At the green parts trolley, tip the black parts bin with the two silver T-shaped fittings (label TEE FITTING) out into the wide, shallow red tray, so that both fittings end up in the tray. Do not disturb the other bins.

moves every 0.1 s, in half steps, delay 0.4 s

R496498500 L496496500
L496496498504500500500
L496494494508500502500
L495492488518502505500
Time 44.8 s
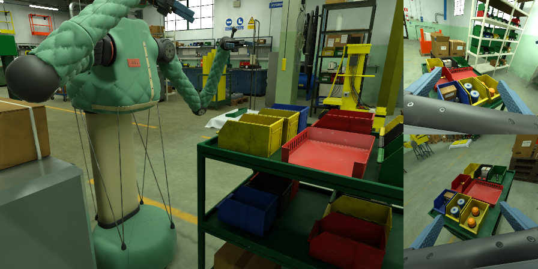C517 R493470504587550500502497400110e393516418 L560487632535507406406509466110e497593725

L495492482528504505500
L495490476534504508500
L495490472536504510500
L497490470538504510500
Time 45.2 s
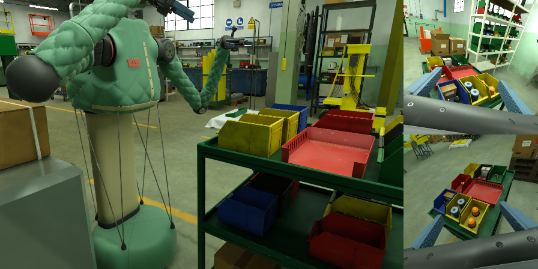C517 R493470504587550500502497400110e393516418 L560487631534511407406509467110e498591727

L500494466538504510500
L502498460538506510500
L504502456538508510500
L506508454533508512500e549336532
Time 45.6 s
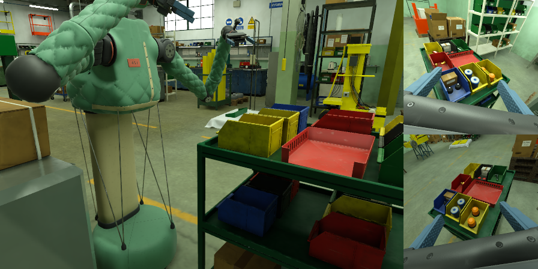C517 R493470504587550500502497400110e393516418 L560485626530535411405510472110e509571740

L506514456526506511500
L508518458520506509500
L508520460518508509500
L506526460514510509500
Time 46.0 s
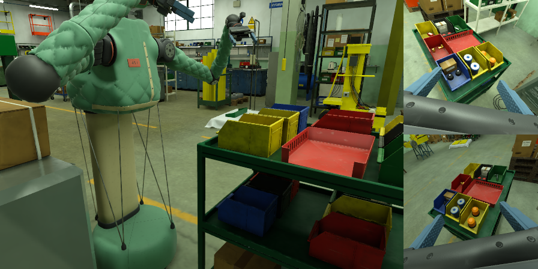C517 R493470504587550500502497400110e393516418 L561486619524557421403510478110e520539751

L508532460510510508500
L508534460508510508500e490314498
L510544454504512510500e499322474
L511562444497516514500e512332451
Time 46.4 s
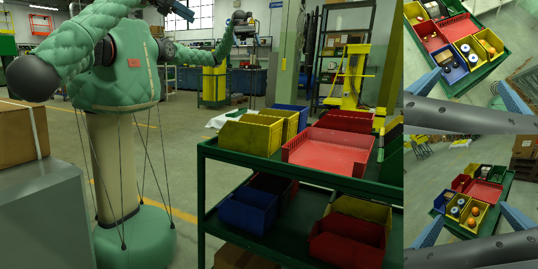C517 R494470504587550500502497400110e393516418 L563491609514572432401505485110e525508756

L513578445491518516500e525370441
L510590450483518515500e537426442
L504598466477518515500e544506464
L495598486471514513500e536578496
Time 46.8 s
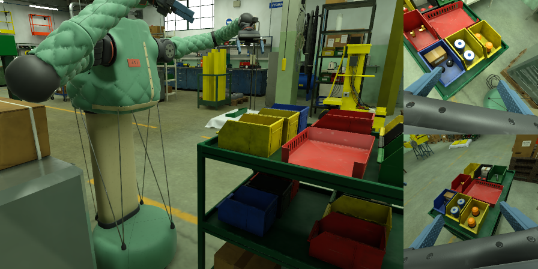C517 R493470504587550500502497400110e393516418 L566500600503576435400499494110e524472756

L486594505469510511500
L477588521470506509500
L471578527472502507500
L465578530472496507500
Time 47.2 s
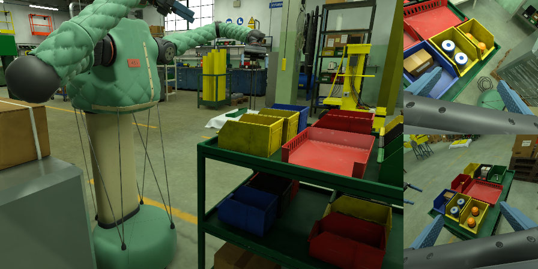C517 R493470504587550500502497400110e393516418 L568516591488570430401489506110e529457746

L462576532474492505500e440652545
L460580532478488503500
L455588530480484503500
L451594520480480505500
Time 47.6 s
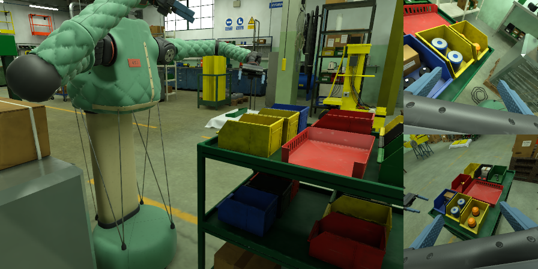C517 R493470505587550500502497400110e393516418 L564538594480551416402484514110e528486754

L451594512484478505500
L452594502488476505500
L452598496490474506500
L455596488492472506500
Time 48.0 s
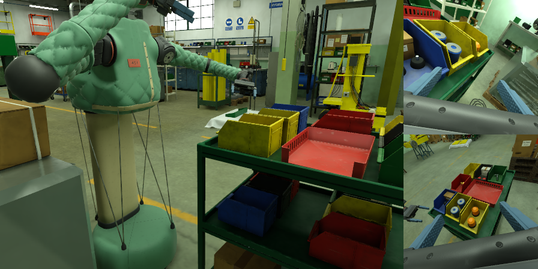C517 R493470504587550500502497400110e393516418 L556556600487535407402483507110e512519764

L455596484494470506500
L457594480496470506500
L459596476498470506500
L463594470500470504500e542528468
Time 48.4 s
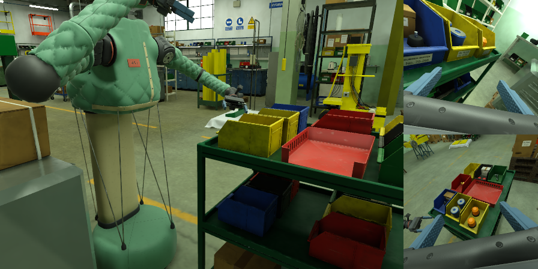C517 R493470504587550500502497400110e393516418 L548574601501527404402479494110e497536767

L465592468504470504500e542540460
L468588462508470506500e528566451
L470588455512472507475e515588443
L475586443516472507500e503608430
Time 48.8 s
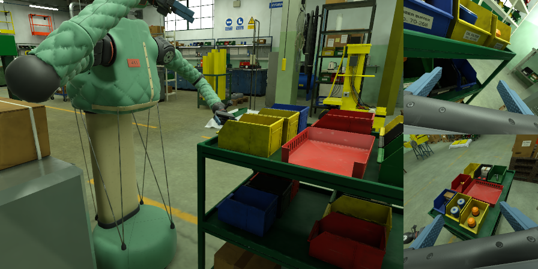C517 R493470504587550500502497400110e393516418 L539597595523524406408474471110e494545764

L481584433520472507460e500618414
L490578423526474507467e513612400
L498572418530476507464
L506566412532478507500
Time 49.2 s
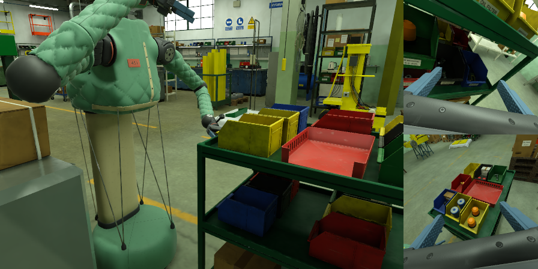C517 R493470504587550500502497400110e393516418 L533616587541530414417473451105e498559755

L512560410532480509472
L522550413530484509500
L532544413530486509500
L538538420528488507500
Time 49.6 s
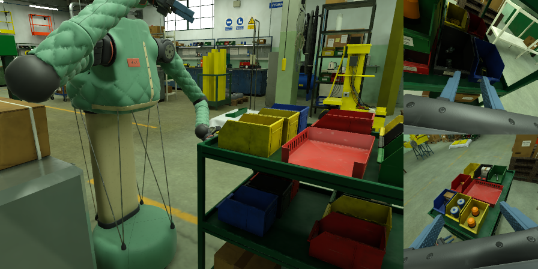C517 R493470504587550500502497400110e393516418 L532631573553544427428479434040e498582736

L537532430524490507500
L533524443518492505500
L522514463514494505500
L511506480
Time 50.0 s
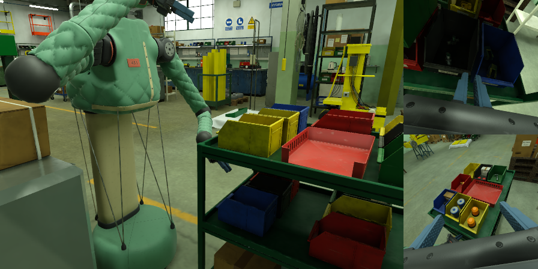C517 R493470504587550500502497400110e393516418 L536642554558561446438490422012e504599710

L504500494
hold
hold
hold
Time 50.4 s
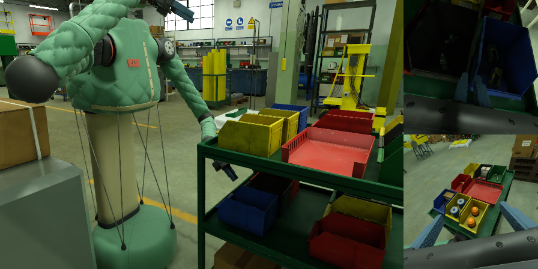C517 R493470503587550500502497400110e393516418 L543649541558570459443500418012e508605691

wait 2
L500496504
hold
L500496504
hold
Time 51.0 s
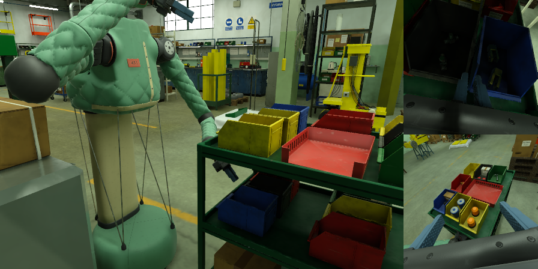C517 R493470504587550500502497400110e393516418 L543649541558571459443500418012e509605689

hold
L506502498
L512508497
L520516493
L524520491500498500500e501506480
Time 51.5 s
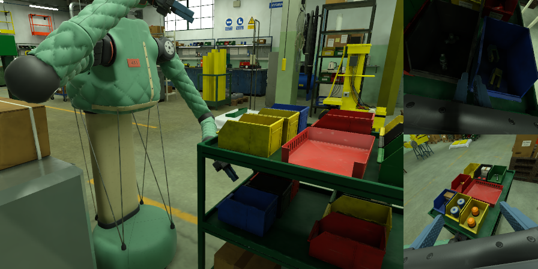C517 R493470504587550500502497400110e393516418 L544649541558571459443500418012e509605689

L524518493e499508480
L518514495
L516514495
L514516493
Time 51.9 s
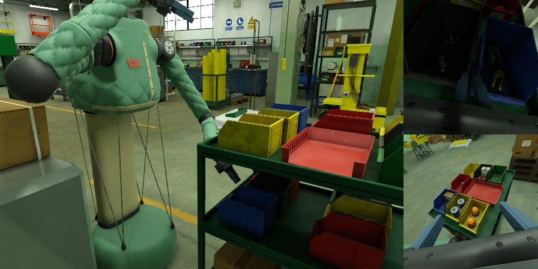C517 R493470504587550500502497400110e393516418 L546651540558571459443500418012e509605688

L512516491
L512514493
L514510497
L514508501
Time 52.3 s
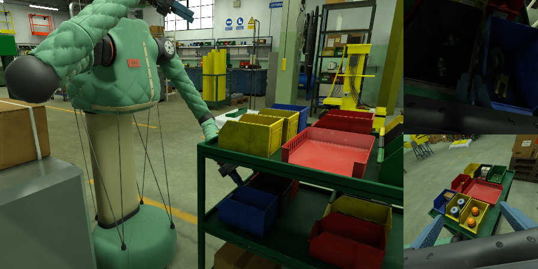C517 R493470504587550500502497400110e393516418 L551655538558571460444500417012e509606686

L514510499
L512512497
L512512495
L510512494
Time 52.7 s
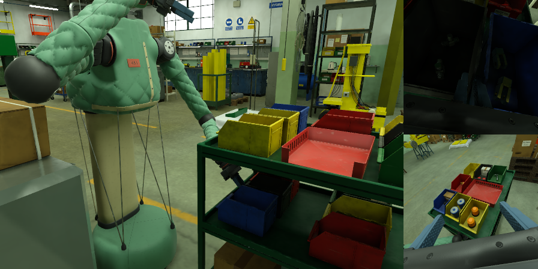C517 R493470504587550500502497400110e393516418 L554658536558571460444500417012e510607684

hold
hold
hold
L500498502500500500488
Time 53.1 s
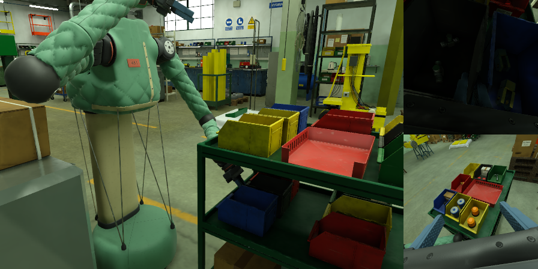C517 R493470504587550500502497400110e393516418 L557661535558571460444500417013e510607682

hold
hold
hold
hold
hold
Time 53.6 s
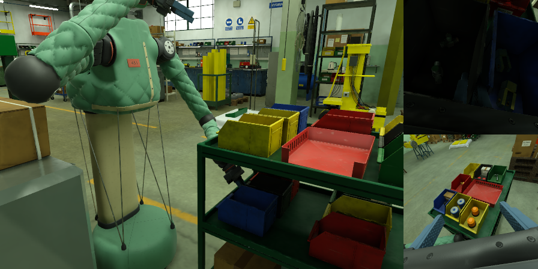C517 R493470504587550500502497400110e393516418 L557662535558571460444500417012e511607681

L500494502
L498488500
L496472500498500498500
L496452498496500494500
L500444500496500490500
L498448502496500490500
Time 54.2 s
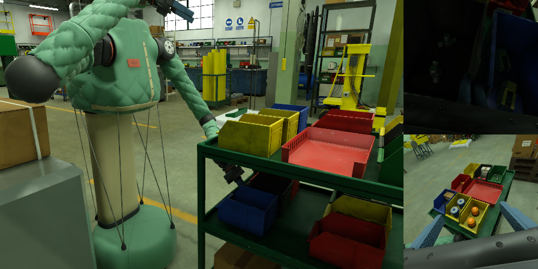C517 R493470504587550500502497400110e393516418 L557662535558571460443500418004e511607681

L498464502
hold
hold
hold
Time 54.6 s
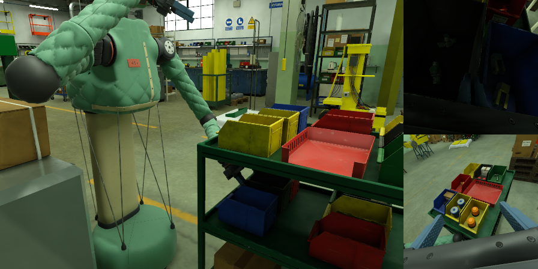C517 R493470504587550500502497400110e393516418 L556655534559569459444499417004e512606682

L500494502500500494500
hold
hold
L500496502500500496500
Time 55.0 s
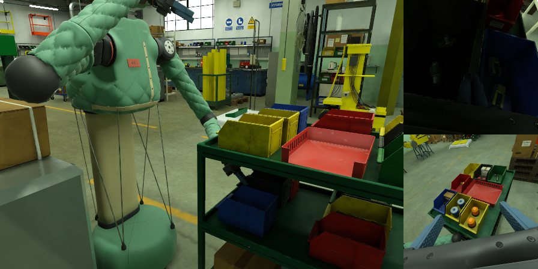C517 R493470504587550500502497400110e393516418 L556651534560568458443499418004e512605683

hold
L492494508
L479492515500500494500
L459492530498500494500e475506525
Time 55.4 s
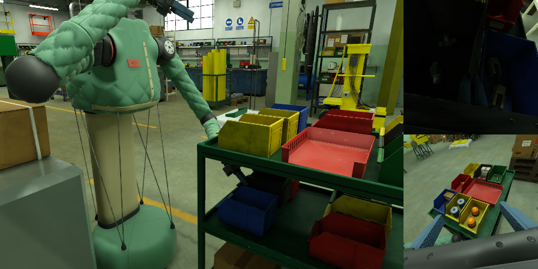C517 R493470504587550500502497400110e393516418 L556651534561567458443500418004e512605683

L436492547498500494500e464508542
L417490558496500494500e459506554
L411488562496500492500e457502558
L407490564e453500560
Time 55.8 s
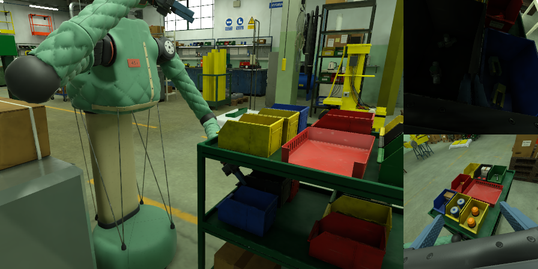C517 R493470504587550500502497400110e393516418 L555651535561567458443500418004e511605684

L407492566498500494500e451498560
L407492564498500494500e453496560
L405492566498500494500e451494560
L407492564498500494500e453492558
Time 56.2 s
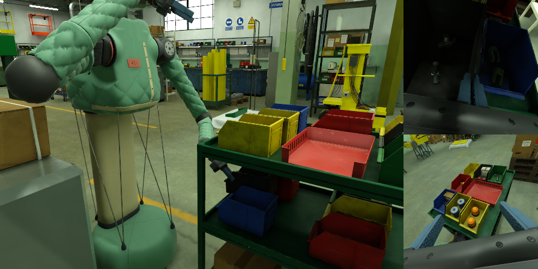C517 R493470504587550500502497400110e393516418 L539649546563564457444500417004e503606696

L405492564498502494500e453488558
L405490564e453486558
L405492562498502496500e455484554
L405492560498504496500e458482552
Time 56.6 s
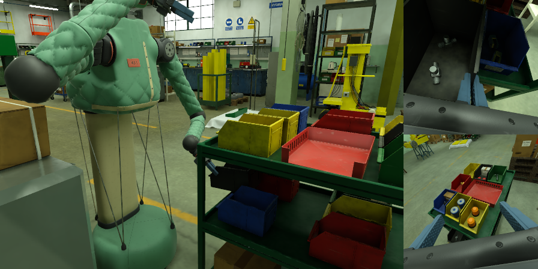C517 R493470504587550500502497400110e393516418 L520648560565562456444501417004e493605709

L403490558498506498500e460480552
L399488555500508498500
L397488551500510498500
L398488545500514498500
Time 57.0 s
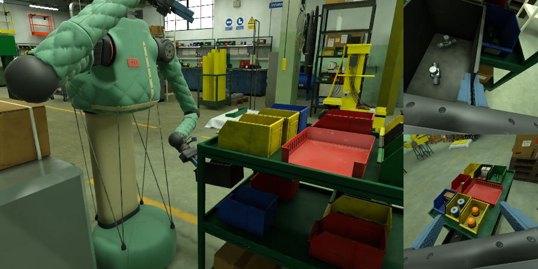C517 R493470504587550500502497400110e393516418 L502647571565561455443501418004e483602721

L392486539500518500500
L395484527500524502500
L399480511498530502500
L410476492496534502500
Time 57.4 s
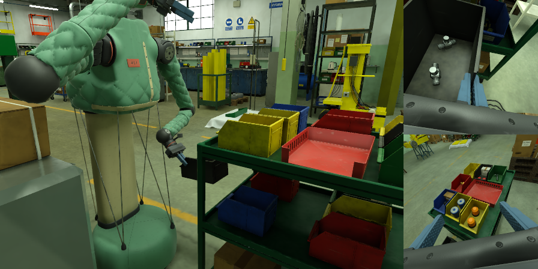C517 R493470504587550500502497400110e393516418 L479645584563560451438500421004e474597732

L429472473494536502500
L448468456490536504500
L465464442486536503500
L477458433484536501500
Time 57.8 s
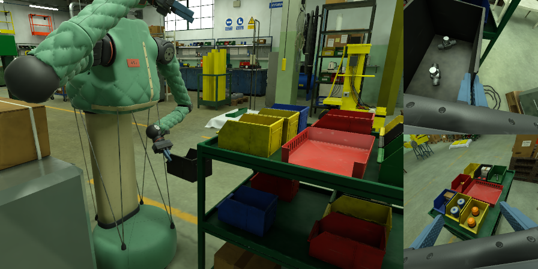C517 R493470504587550500502497400110e393516418 L457643590552562441426497433004e471592740

L487452425482536501500
L496444420480534503500
L502436414478532505500
L506426412476530507500
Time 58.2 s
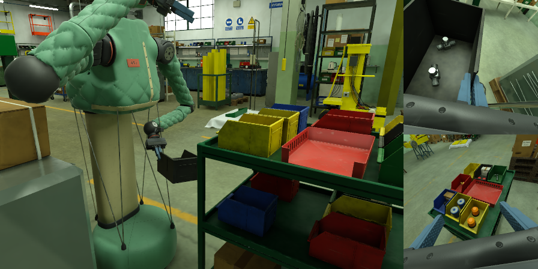C517 R493470504587550500502497400110e393516418 L446638583534560428413491451004e477592737

L510420414476526509500
L514412415477524511500
L516408419479522511500
L520404425481518511500
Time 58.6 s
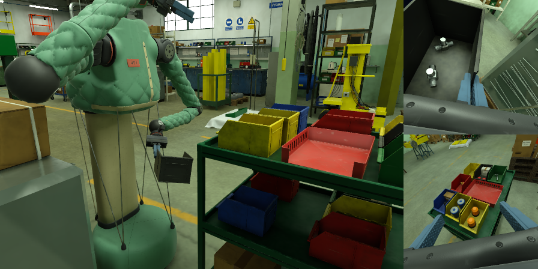C517 R493470504587550500502497400110e393516418 L443627565509551414404481479004e491595726

L523402427483514513500
L525402429485512513500
L529402431487510515500
L531404435489508516500
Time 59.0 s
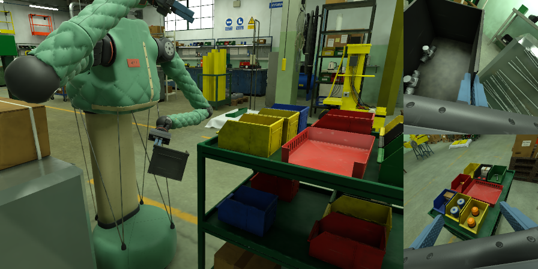C517 R493470504587550500502497400110e393516418 L445611548488538408404471500004e509596710

L535404436493506516500
L539406438495506518500
L541404438495504518500
L545408442497502518500
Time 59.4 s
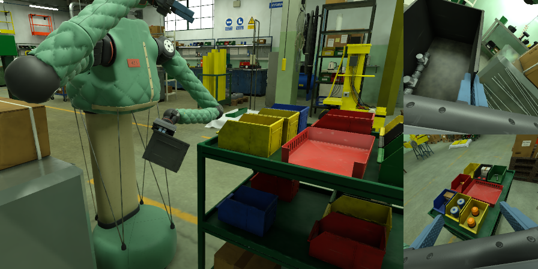C517 R493470504587550500502497400110e393516418 L449595535477530407408461511004e526592692

L547408442499502518500
L551410444501500520500
L555414444501498518500e544446448
L559414445503498518500e542444452
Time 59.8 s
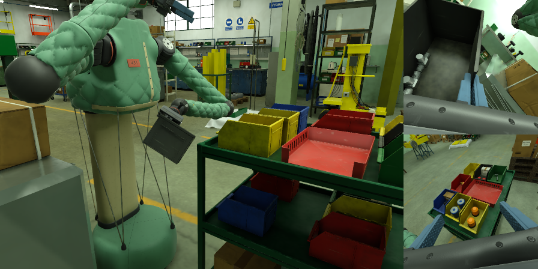C517 R493470503587550500502497400110e393516418 L457574520468523408417447516004e541583674

L561418447503496518500e542438456
L567422447505494516500e544434460
L571426447505492516500e540432462
L577426448505490516500
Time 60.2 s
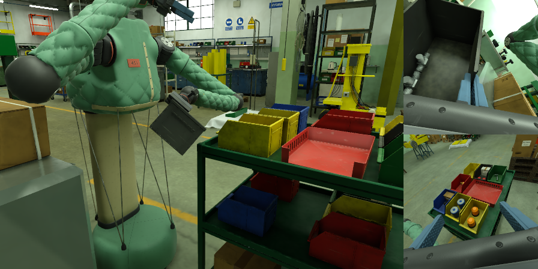C517 R493470503587550500502497400110e393515418 L468556507464521409426435515004e553571661

L580432450505490516500
L584436452507488516500
L588440454509486514500
L592444456511486515500e523434477
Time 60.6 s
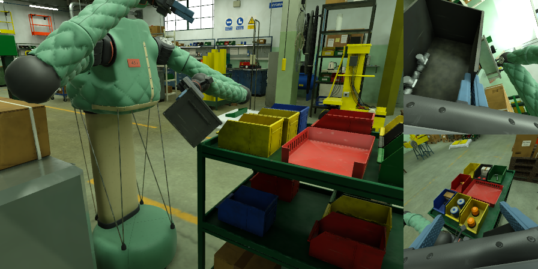C517 R493470504587550500502497400110e394515418 L481541495463522409435424508004e562557651

L598448459513486515500e521434479
L596454462511484515500
L594458466511484515500
L581466474511486513500
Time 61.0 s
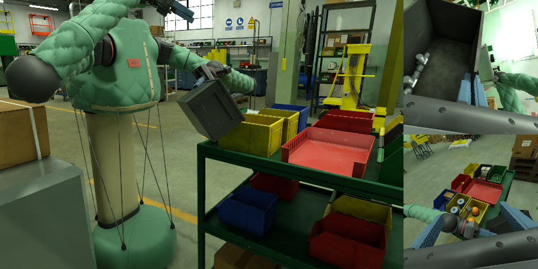C517 R493470504587550500502497400110e394515418 L498529484468524409445416497004e568542646

L559474483508490508500
L532484492504492504500
hold
L500492502
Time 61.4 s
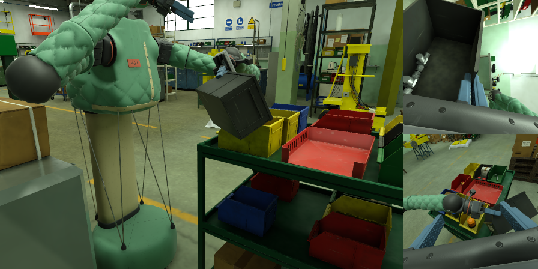C517 R493470504587550500502497400110e394515418 L518520475474531409456412482004e572529642

hold
hold
hold
L498496504498502502500
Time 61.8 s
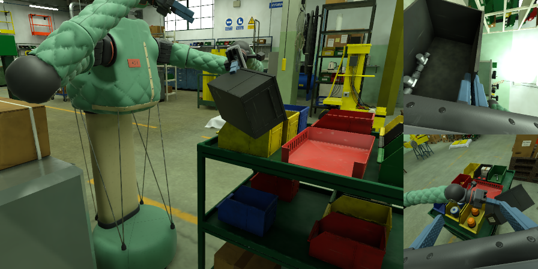C517 R493470504587550500502497400110e394515418 L527517472478535409461411475004e573525641

hold
L498494504
hold
hold
hold
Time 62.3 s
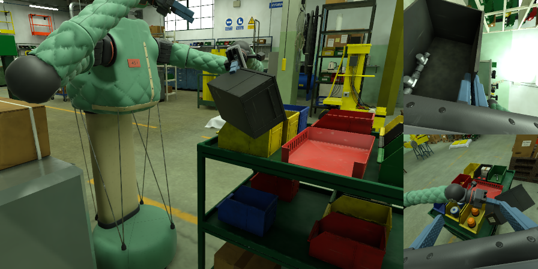C517 R493470504587550500502497400110e394515418 L527517472476535409462411476004e573525641

L514492501502498502500
L534488496506494506500
L565482487510488510500
L587480482513484513500
L607478481515482517500
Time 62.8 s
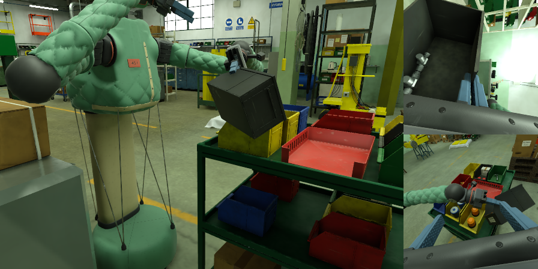C517 R493470504587550500502497400110e394515418 L527517472476535409462411476004e573525641

L611480485517482519500
L617484491517480521500
L614488497517480523500
L616498505517480527500e499490478
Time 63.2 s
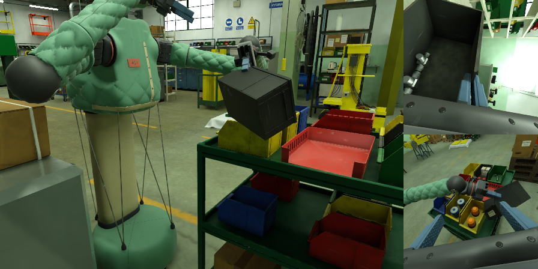C517 R493470504587550500502497400110e394515418 L539515469480541411470411466004e574520639

L612504511513482529500e499496482
L609510517511482531500e499504486
L603518525508484534500
L595518528502484536500
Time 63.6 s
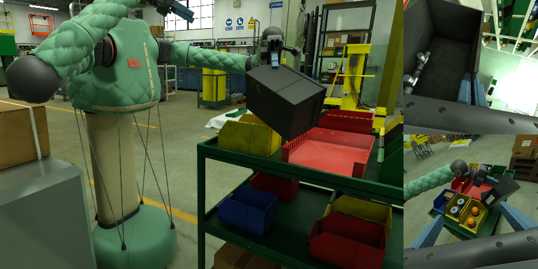C517 R493470503587550500502497400110e394515418 L560513466484549414487413453004e575515636

L587522530496484534500
L575520532490486536500
L567518531488488535500e490550496
L563520531486488533500e490548496
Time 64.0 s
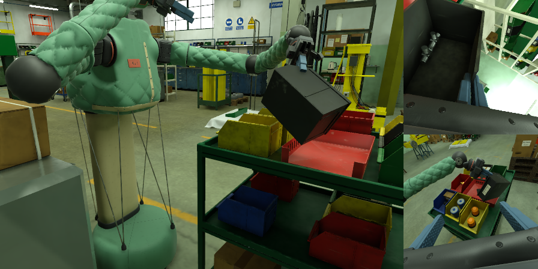C517 R493470504587550500502497400110e394515418 L586516469482555419515420442004e575514636

L559516529485488531500
L553516528485488529500
L549516530485490529500
L545516530485490525500
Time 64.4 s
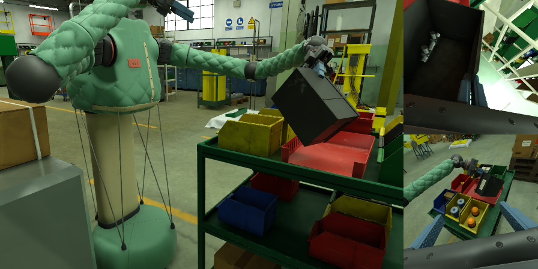C517 R493470504587550500502497400110e393515417 L602521474477546415541425448004e573523638

L539514528485490523500
L537512526485492523500e486538491
L533510526487492521500e491532486
L533508524487492519500
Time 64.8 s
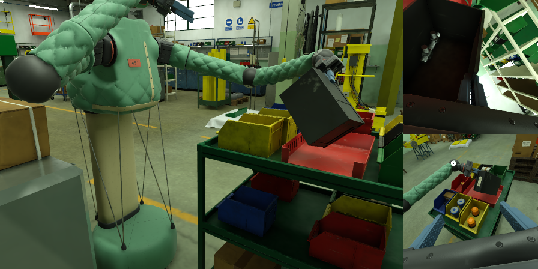C517 R493470504587550500502497400110e393515417 L614526480475532409560432459004e571533642

L529510523489494518500
L525510521489494518500
L523506519489494516500
L517504515494496510500
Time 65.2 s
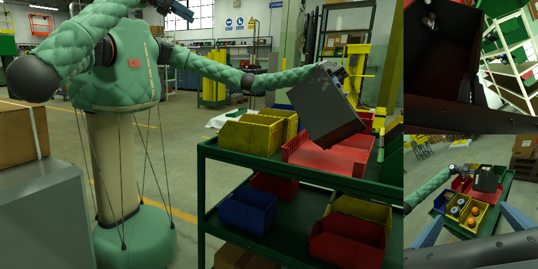C517 R493470504587550500502497400110e393515418 L621529484476521405572438468004e569540644

L512500511496498506500
L504496506498498504500
hold
L498496502
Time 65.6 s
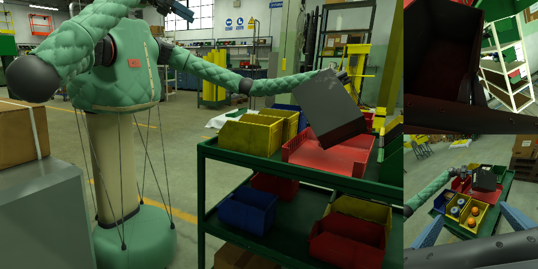C517 R493470504587550500502497400110e393515418 L628532489479510403581446477004e566547645

hold
hold
L498494502498500502500
L494492500500502500500
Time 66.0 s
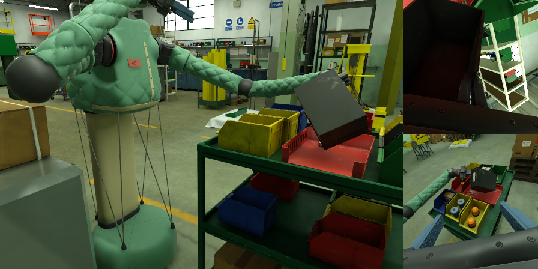C517 R493470504587550500502497400110e393515418 L630533490480508402583448479004e566548645

L486490493502504494500
L473484485507506486500e509474478
L457478476513508479500
L447470470515510473500
L442470465517512469500
L438468465517514469500
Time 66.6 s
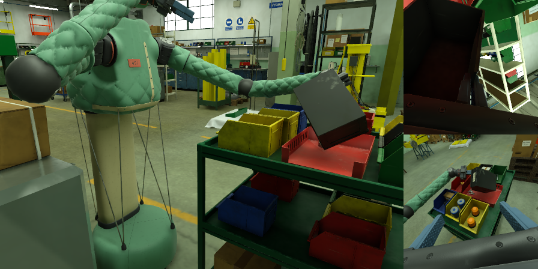C517 R493470504587550500502497400110e393515418 L629532490479510403582447477004e566547644

L439468467517512469500e516444465
L437470469515512469500
L435468473516512467500
L433470475514512467500
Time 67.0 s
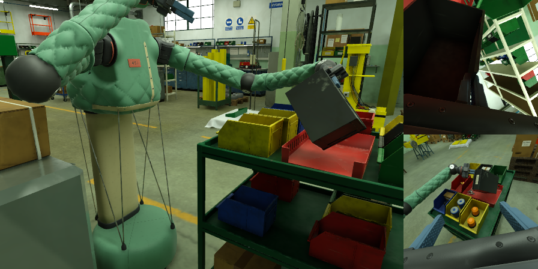C517 R493470504587550500502497400110e393515418 L619528483476525406569436465004e570538643

L431468475512512465500
L429472477508512466500e505458468
L419468476504514464500
L413470480500514466500
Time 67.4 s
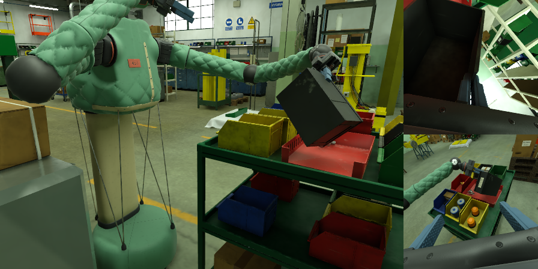C517 R493470504587550500502497400110e393515418 L608524477475540412551428453004e573526640

L403472479494516466500
L397474485490516467500
L388480491485518469500e499502488
L386486499483518473500e498508494
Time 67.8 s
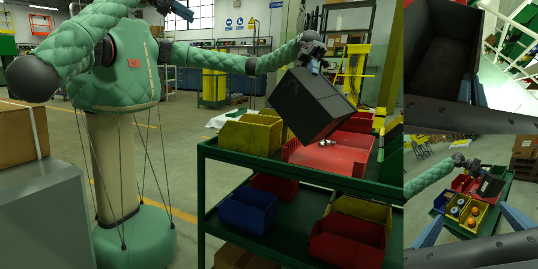C517 R493470504587550500502497400110e393515418 L592518470481554418524421443004e575516637

L386494505481518475500e498516502
L381502512479520477500e496530504
L385504519479520479500
L385510523479520479500
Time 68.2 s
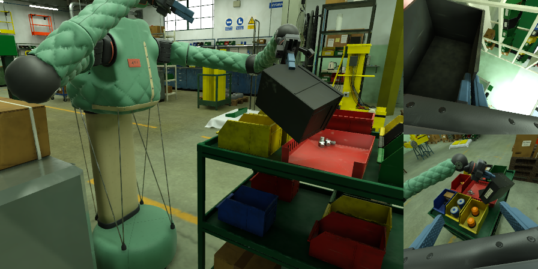C517 R493470503587550500502497400110e393515418 L573514467485553417500416446004e575513636

L387516527479520481500
L388522531481518483500
L388526537481518483500
L392528541481518483500
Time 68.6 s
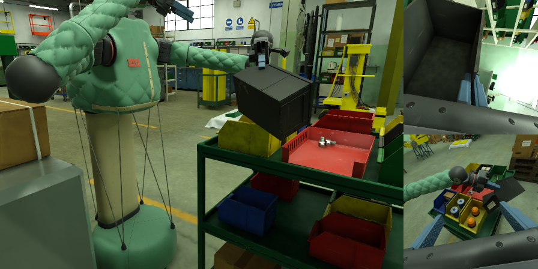C517 R493470504587550500502497400110e393515418 L546514468482543412476411461004e575517639

L396534543481518485500
L396540547481516485500
L402542547483516483500
L406544550485514483500
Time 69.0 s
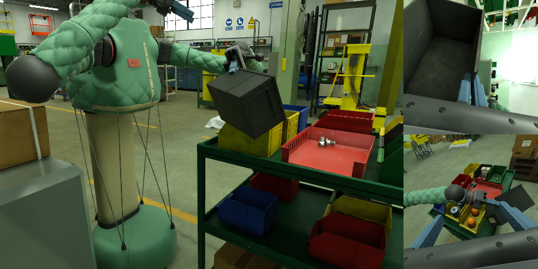C517 R493470504587550500502497400110e393515418 L523518474476533409459411478004e573526641

L405550552485514483500
L411554554485512483500
L417558556487510483500
L419566560487508481500e462574534
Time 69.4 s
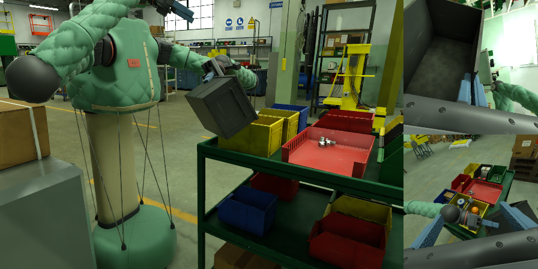C517 R493470504587550500502497400110e393515418 L503527482469525408448415495004e569539645

L425568561489506481500e460574538
L429572561491506482500e458568542
L435574561491504480500
L439578561491502478500
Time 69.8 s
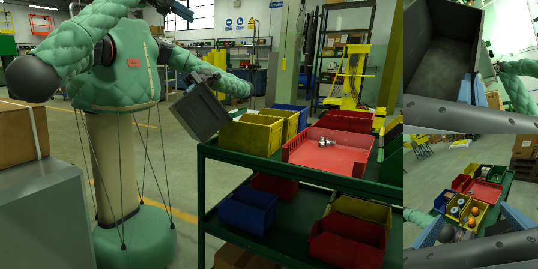C517 R493470504587550500502497400110e393515418 L486537492464520409439421507004e564553651

L443580561493502480500
L449578562495500480500
L451582564497498480500
L455586566497496478500e439552571
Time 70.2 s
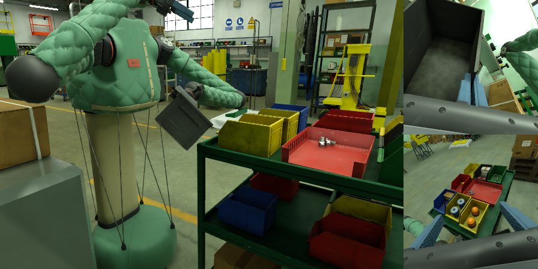C517 R493470504587550500502497400110e393515418 L470554505464519409427433515004e554569660

L457586566499496478500e434548575
L461586566501496480500
L465586566503494482500
L467588569505492482500
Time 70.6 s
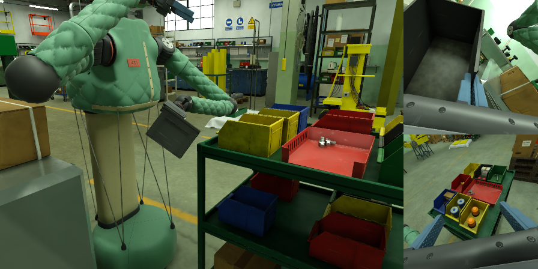C517 R493470504587550500502497400110e393516418 L459571518467521408418445517004e543581673

L473588571509488482500
L477588571511486482500
L479588573513486483500
L480586579515482485500
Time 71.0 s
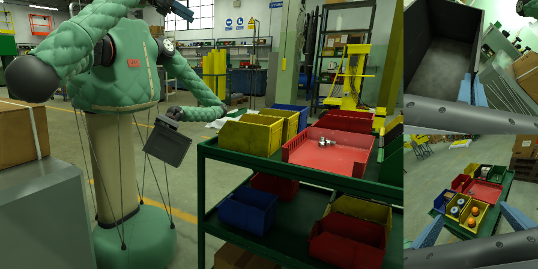C517 R493470504587550500502497400110e393516418 L452587529473525407411457514004e528591690

L484582581517480487500
L488580588519476487500
L492572588521472487500e410496576
L496562586521470489500e411494568
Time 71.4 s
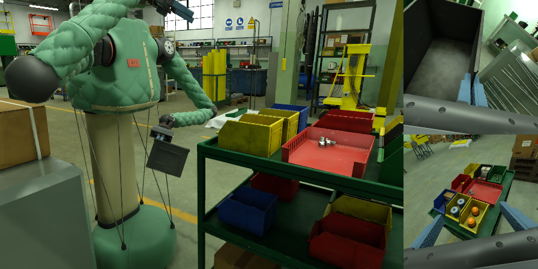C517 R493470504587550500502497400110e393516418 L447606544485534407405468503004e512595707

L500556586518468491500e421490558
L506548580516466491500e434490549
L513538573514468493500e442488537
L513528559512472495500e453492528
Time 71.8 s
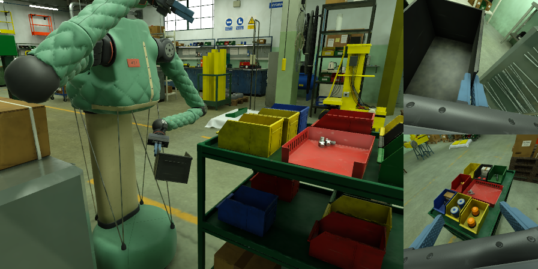C517 R493470504587550500502497400110e393516418 L444624561503547412404478485004e494595724

L512520543508478496500e469496517
L509510522504486498500e484500505
hold
hold
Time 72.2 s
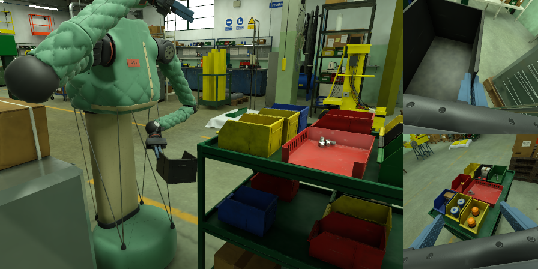C517 R493470504587550500502497400110e393516418 L444635578526557422409488460004e480592736

L500496500500500498500
hold
hold
L506502508500494496500
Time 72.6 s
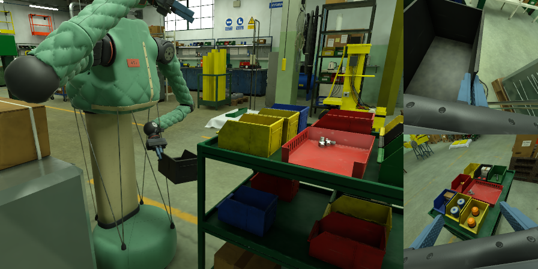C517 R493470504587550500502497400110e393516418 L447639586537561430415492448004e475591739

L517506515500488496500
L537512522502478494500
L559514523504472494500
L580516512504468494500
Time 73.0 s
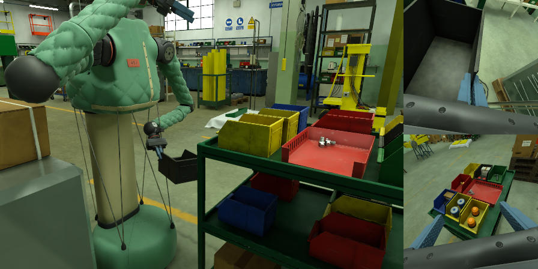C517 R493470504587550500502497400110e393516418 L447639586537561430415492448004e475592739

L596514498502468492500
L603512481500474492500
L608508467498480494500
L606506457498486492500
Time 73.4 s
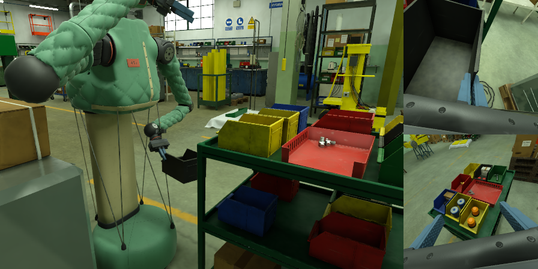C517 R493470504587550500502497400110e393516418 L454642589548562438423496436004e472592740

L602504453496488490500
L603502447494490490500
L597500446494494492500e542522448
L597500442496496494500
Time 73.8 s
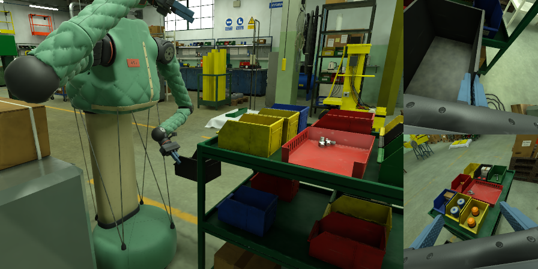C517 R493470504587550500502497400110e393516418 L472645587560561448436499424004e473596734

L595500442
L593502442500498498500
L593500438502498498500
L589500438502500500500
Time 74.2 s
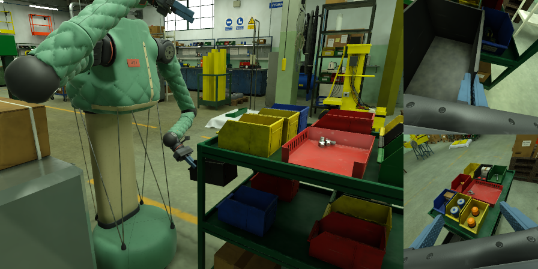C517 R493470504587550500502497400110e393516418 L497647575568556452442499418004e480601724

L589500442502500500500
L591502442502500502500
L587502442502500502500
L585500444502500502500
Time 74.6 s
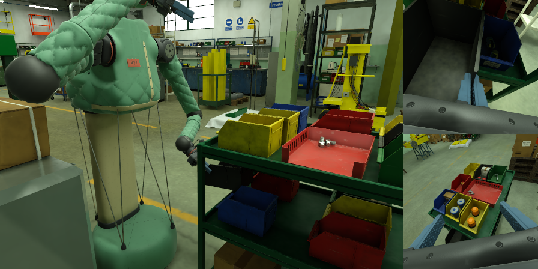C517 R493470504587550500502497400110e393516418 L516648562569555453444500417004e489605712

L583502446502500502500
L581508448504500502500
L574516455504500502500
L556528467504500504500
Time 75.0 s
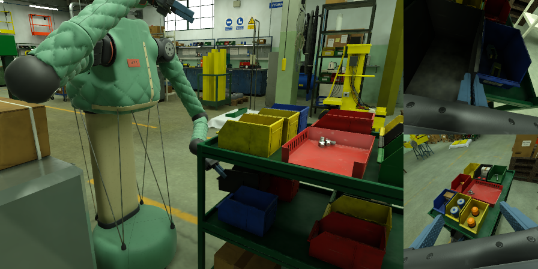C517 R493470504587550500502497400110e393516418 L535649549567558453443500418004e499606700

L537538482504500504500
L522540493504500504500
L510532500
L502522502502500500500
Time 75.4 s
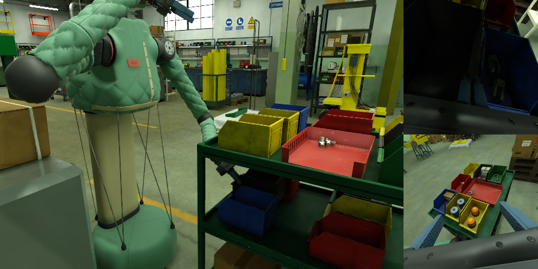C517 R493470504587550500502497400110e393516418 L552652538565561455443500418004e508606688

L498510502
L500502502
hold
hold
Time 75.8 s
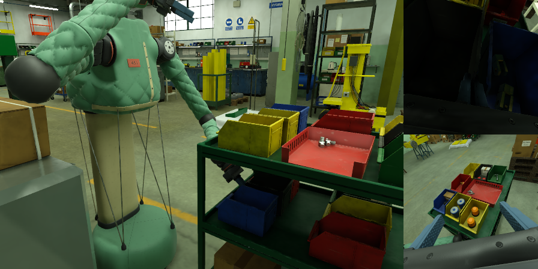C517 R493470504587550500502497400110e393516418 L557659535563564456443500418004e510606683

hold
L500498502500500502510
L500498502500500502508
hold
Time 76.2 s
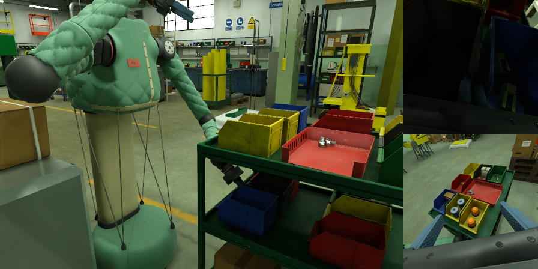C517 R493470504587550500502497400110e393516418 L557661535563564457443500418004e510607683

hold
L496494506
L489486512
L481476517
L471466523e491500518
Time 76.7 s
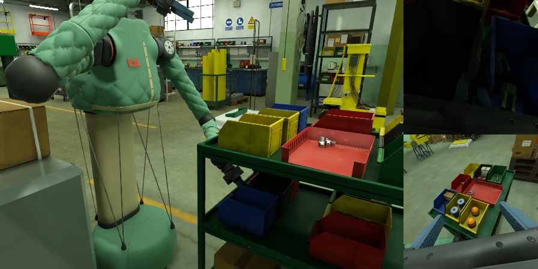C517 R493470504587550500502497400110e393516418 L557662535563565457443500418012e510607683

L459456528500500500503
L446444538
L440440543500500498519
L434442547
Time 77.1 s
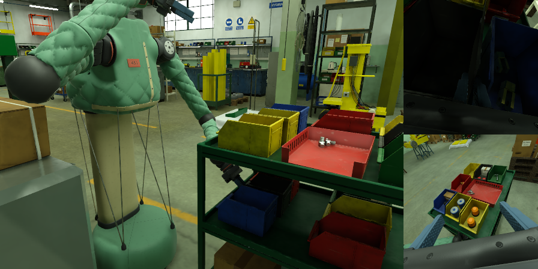C517 R493470504587550500502497400110e393516418 L555659537563565457443500418012e510606685

L428446551500500500540
L423450552500500500540
L430460549500500500540
L446472538500498500536
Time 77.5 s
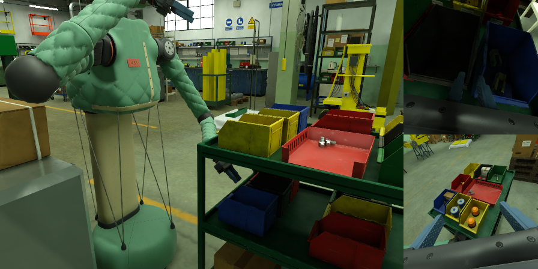C517 R493470504587550500502497400110e393516418 L547651542563565457443500418025e507605693

L465482524
L483492511500500500500
hold
hold
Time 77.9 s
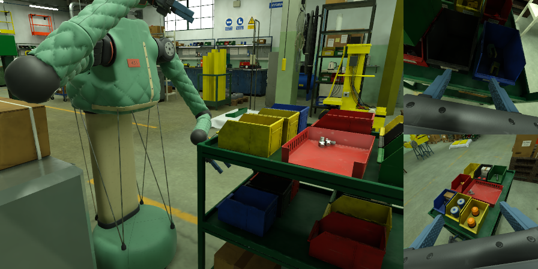C517 R493470504587550500502497400110e393516418 L532640553563565457443500418074e504603703

hold
hold
hold
hold
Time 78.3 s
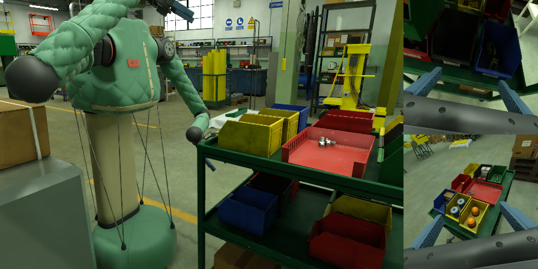C517 R493470504587550500502497400110e393516418 L526637557563565457443500418110e502602706

hold
L500500500
hold
hold
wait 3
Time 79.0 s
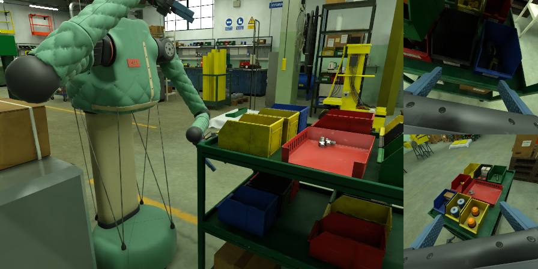C517 R493470504587550500502497400110e393516418 L526637557563565457443500418110e502602706

hold
hold
hold
hold
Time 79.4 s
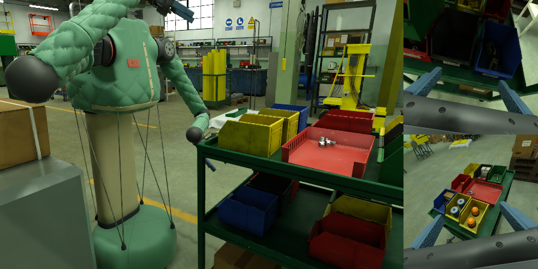C517 R493470504587550500502497400110e393516418 L526637557563565457443500418110e502602706

hold
hold
hold
hold
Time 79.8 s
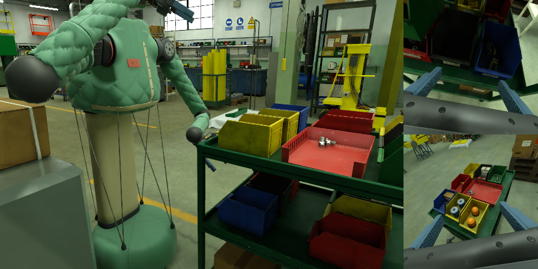C517 R493470504587550500502497400110e393516418 L526637557563565457443500418110e502602706

done
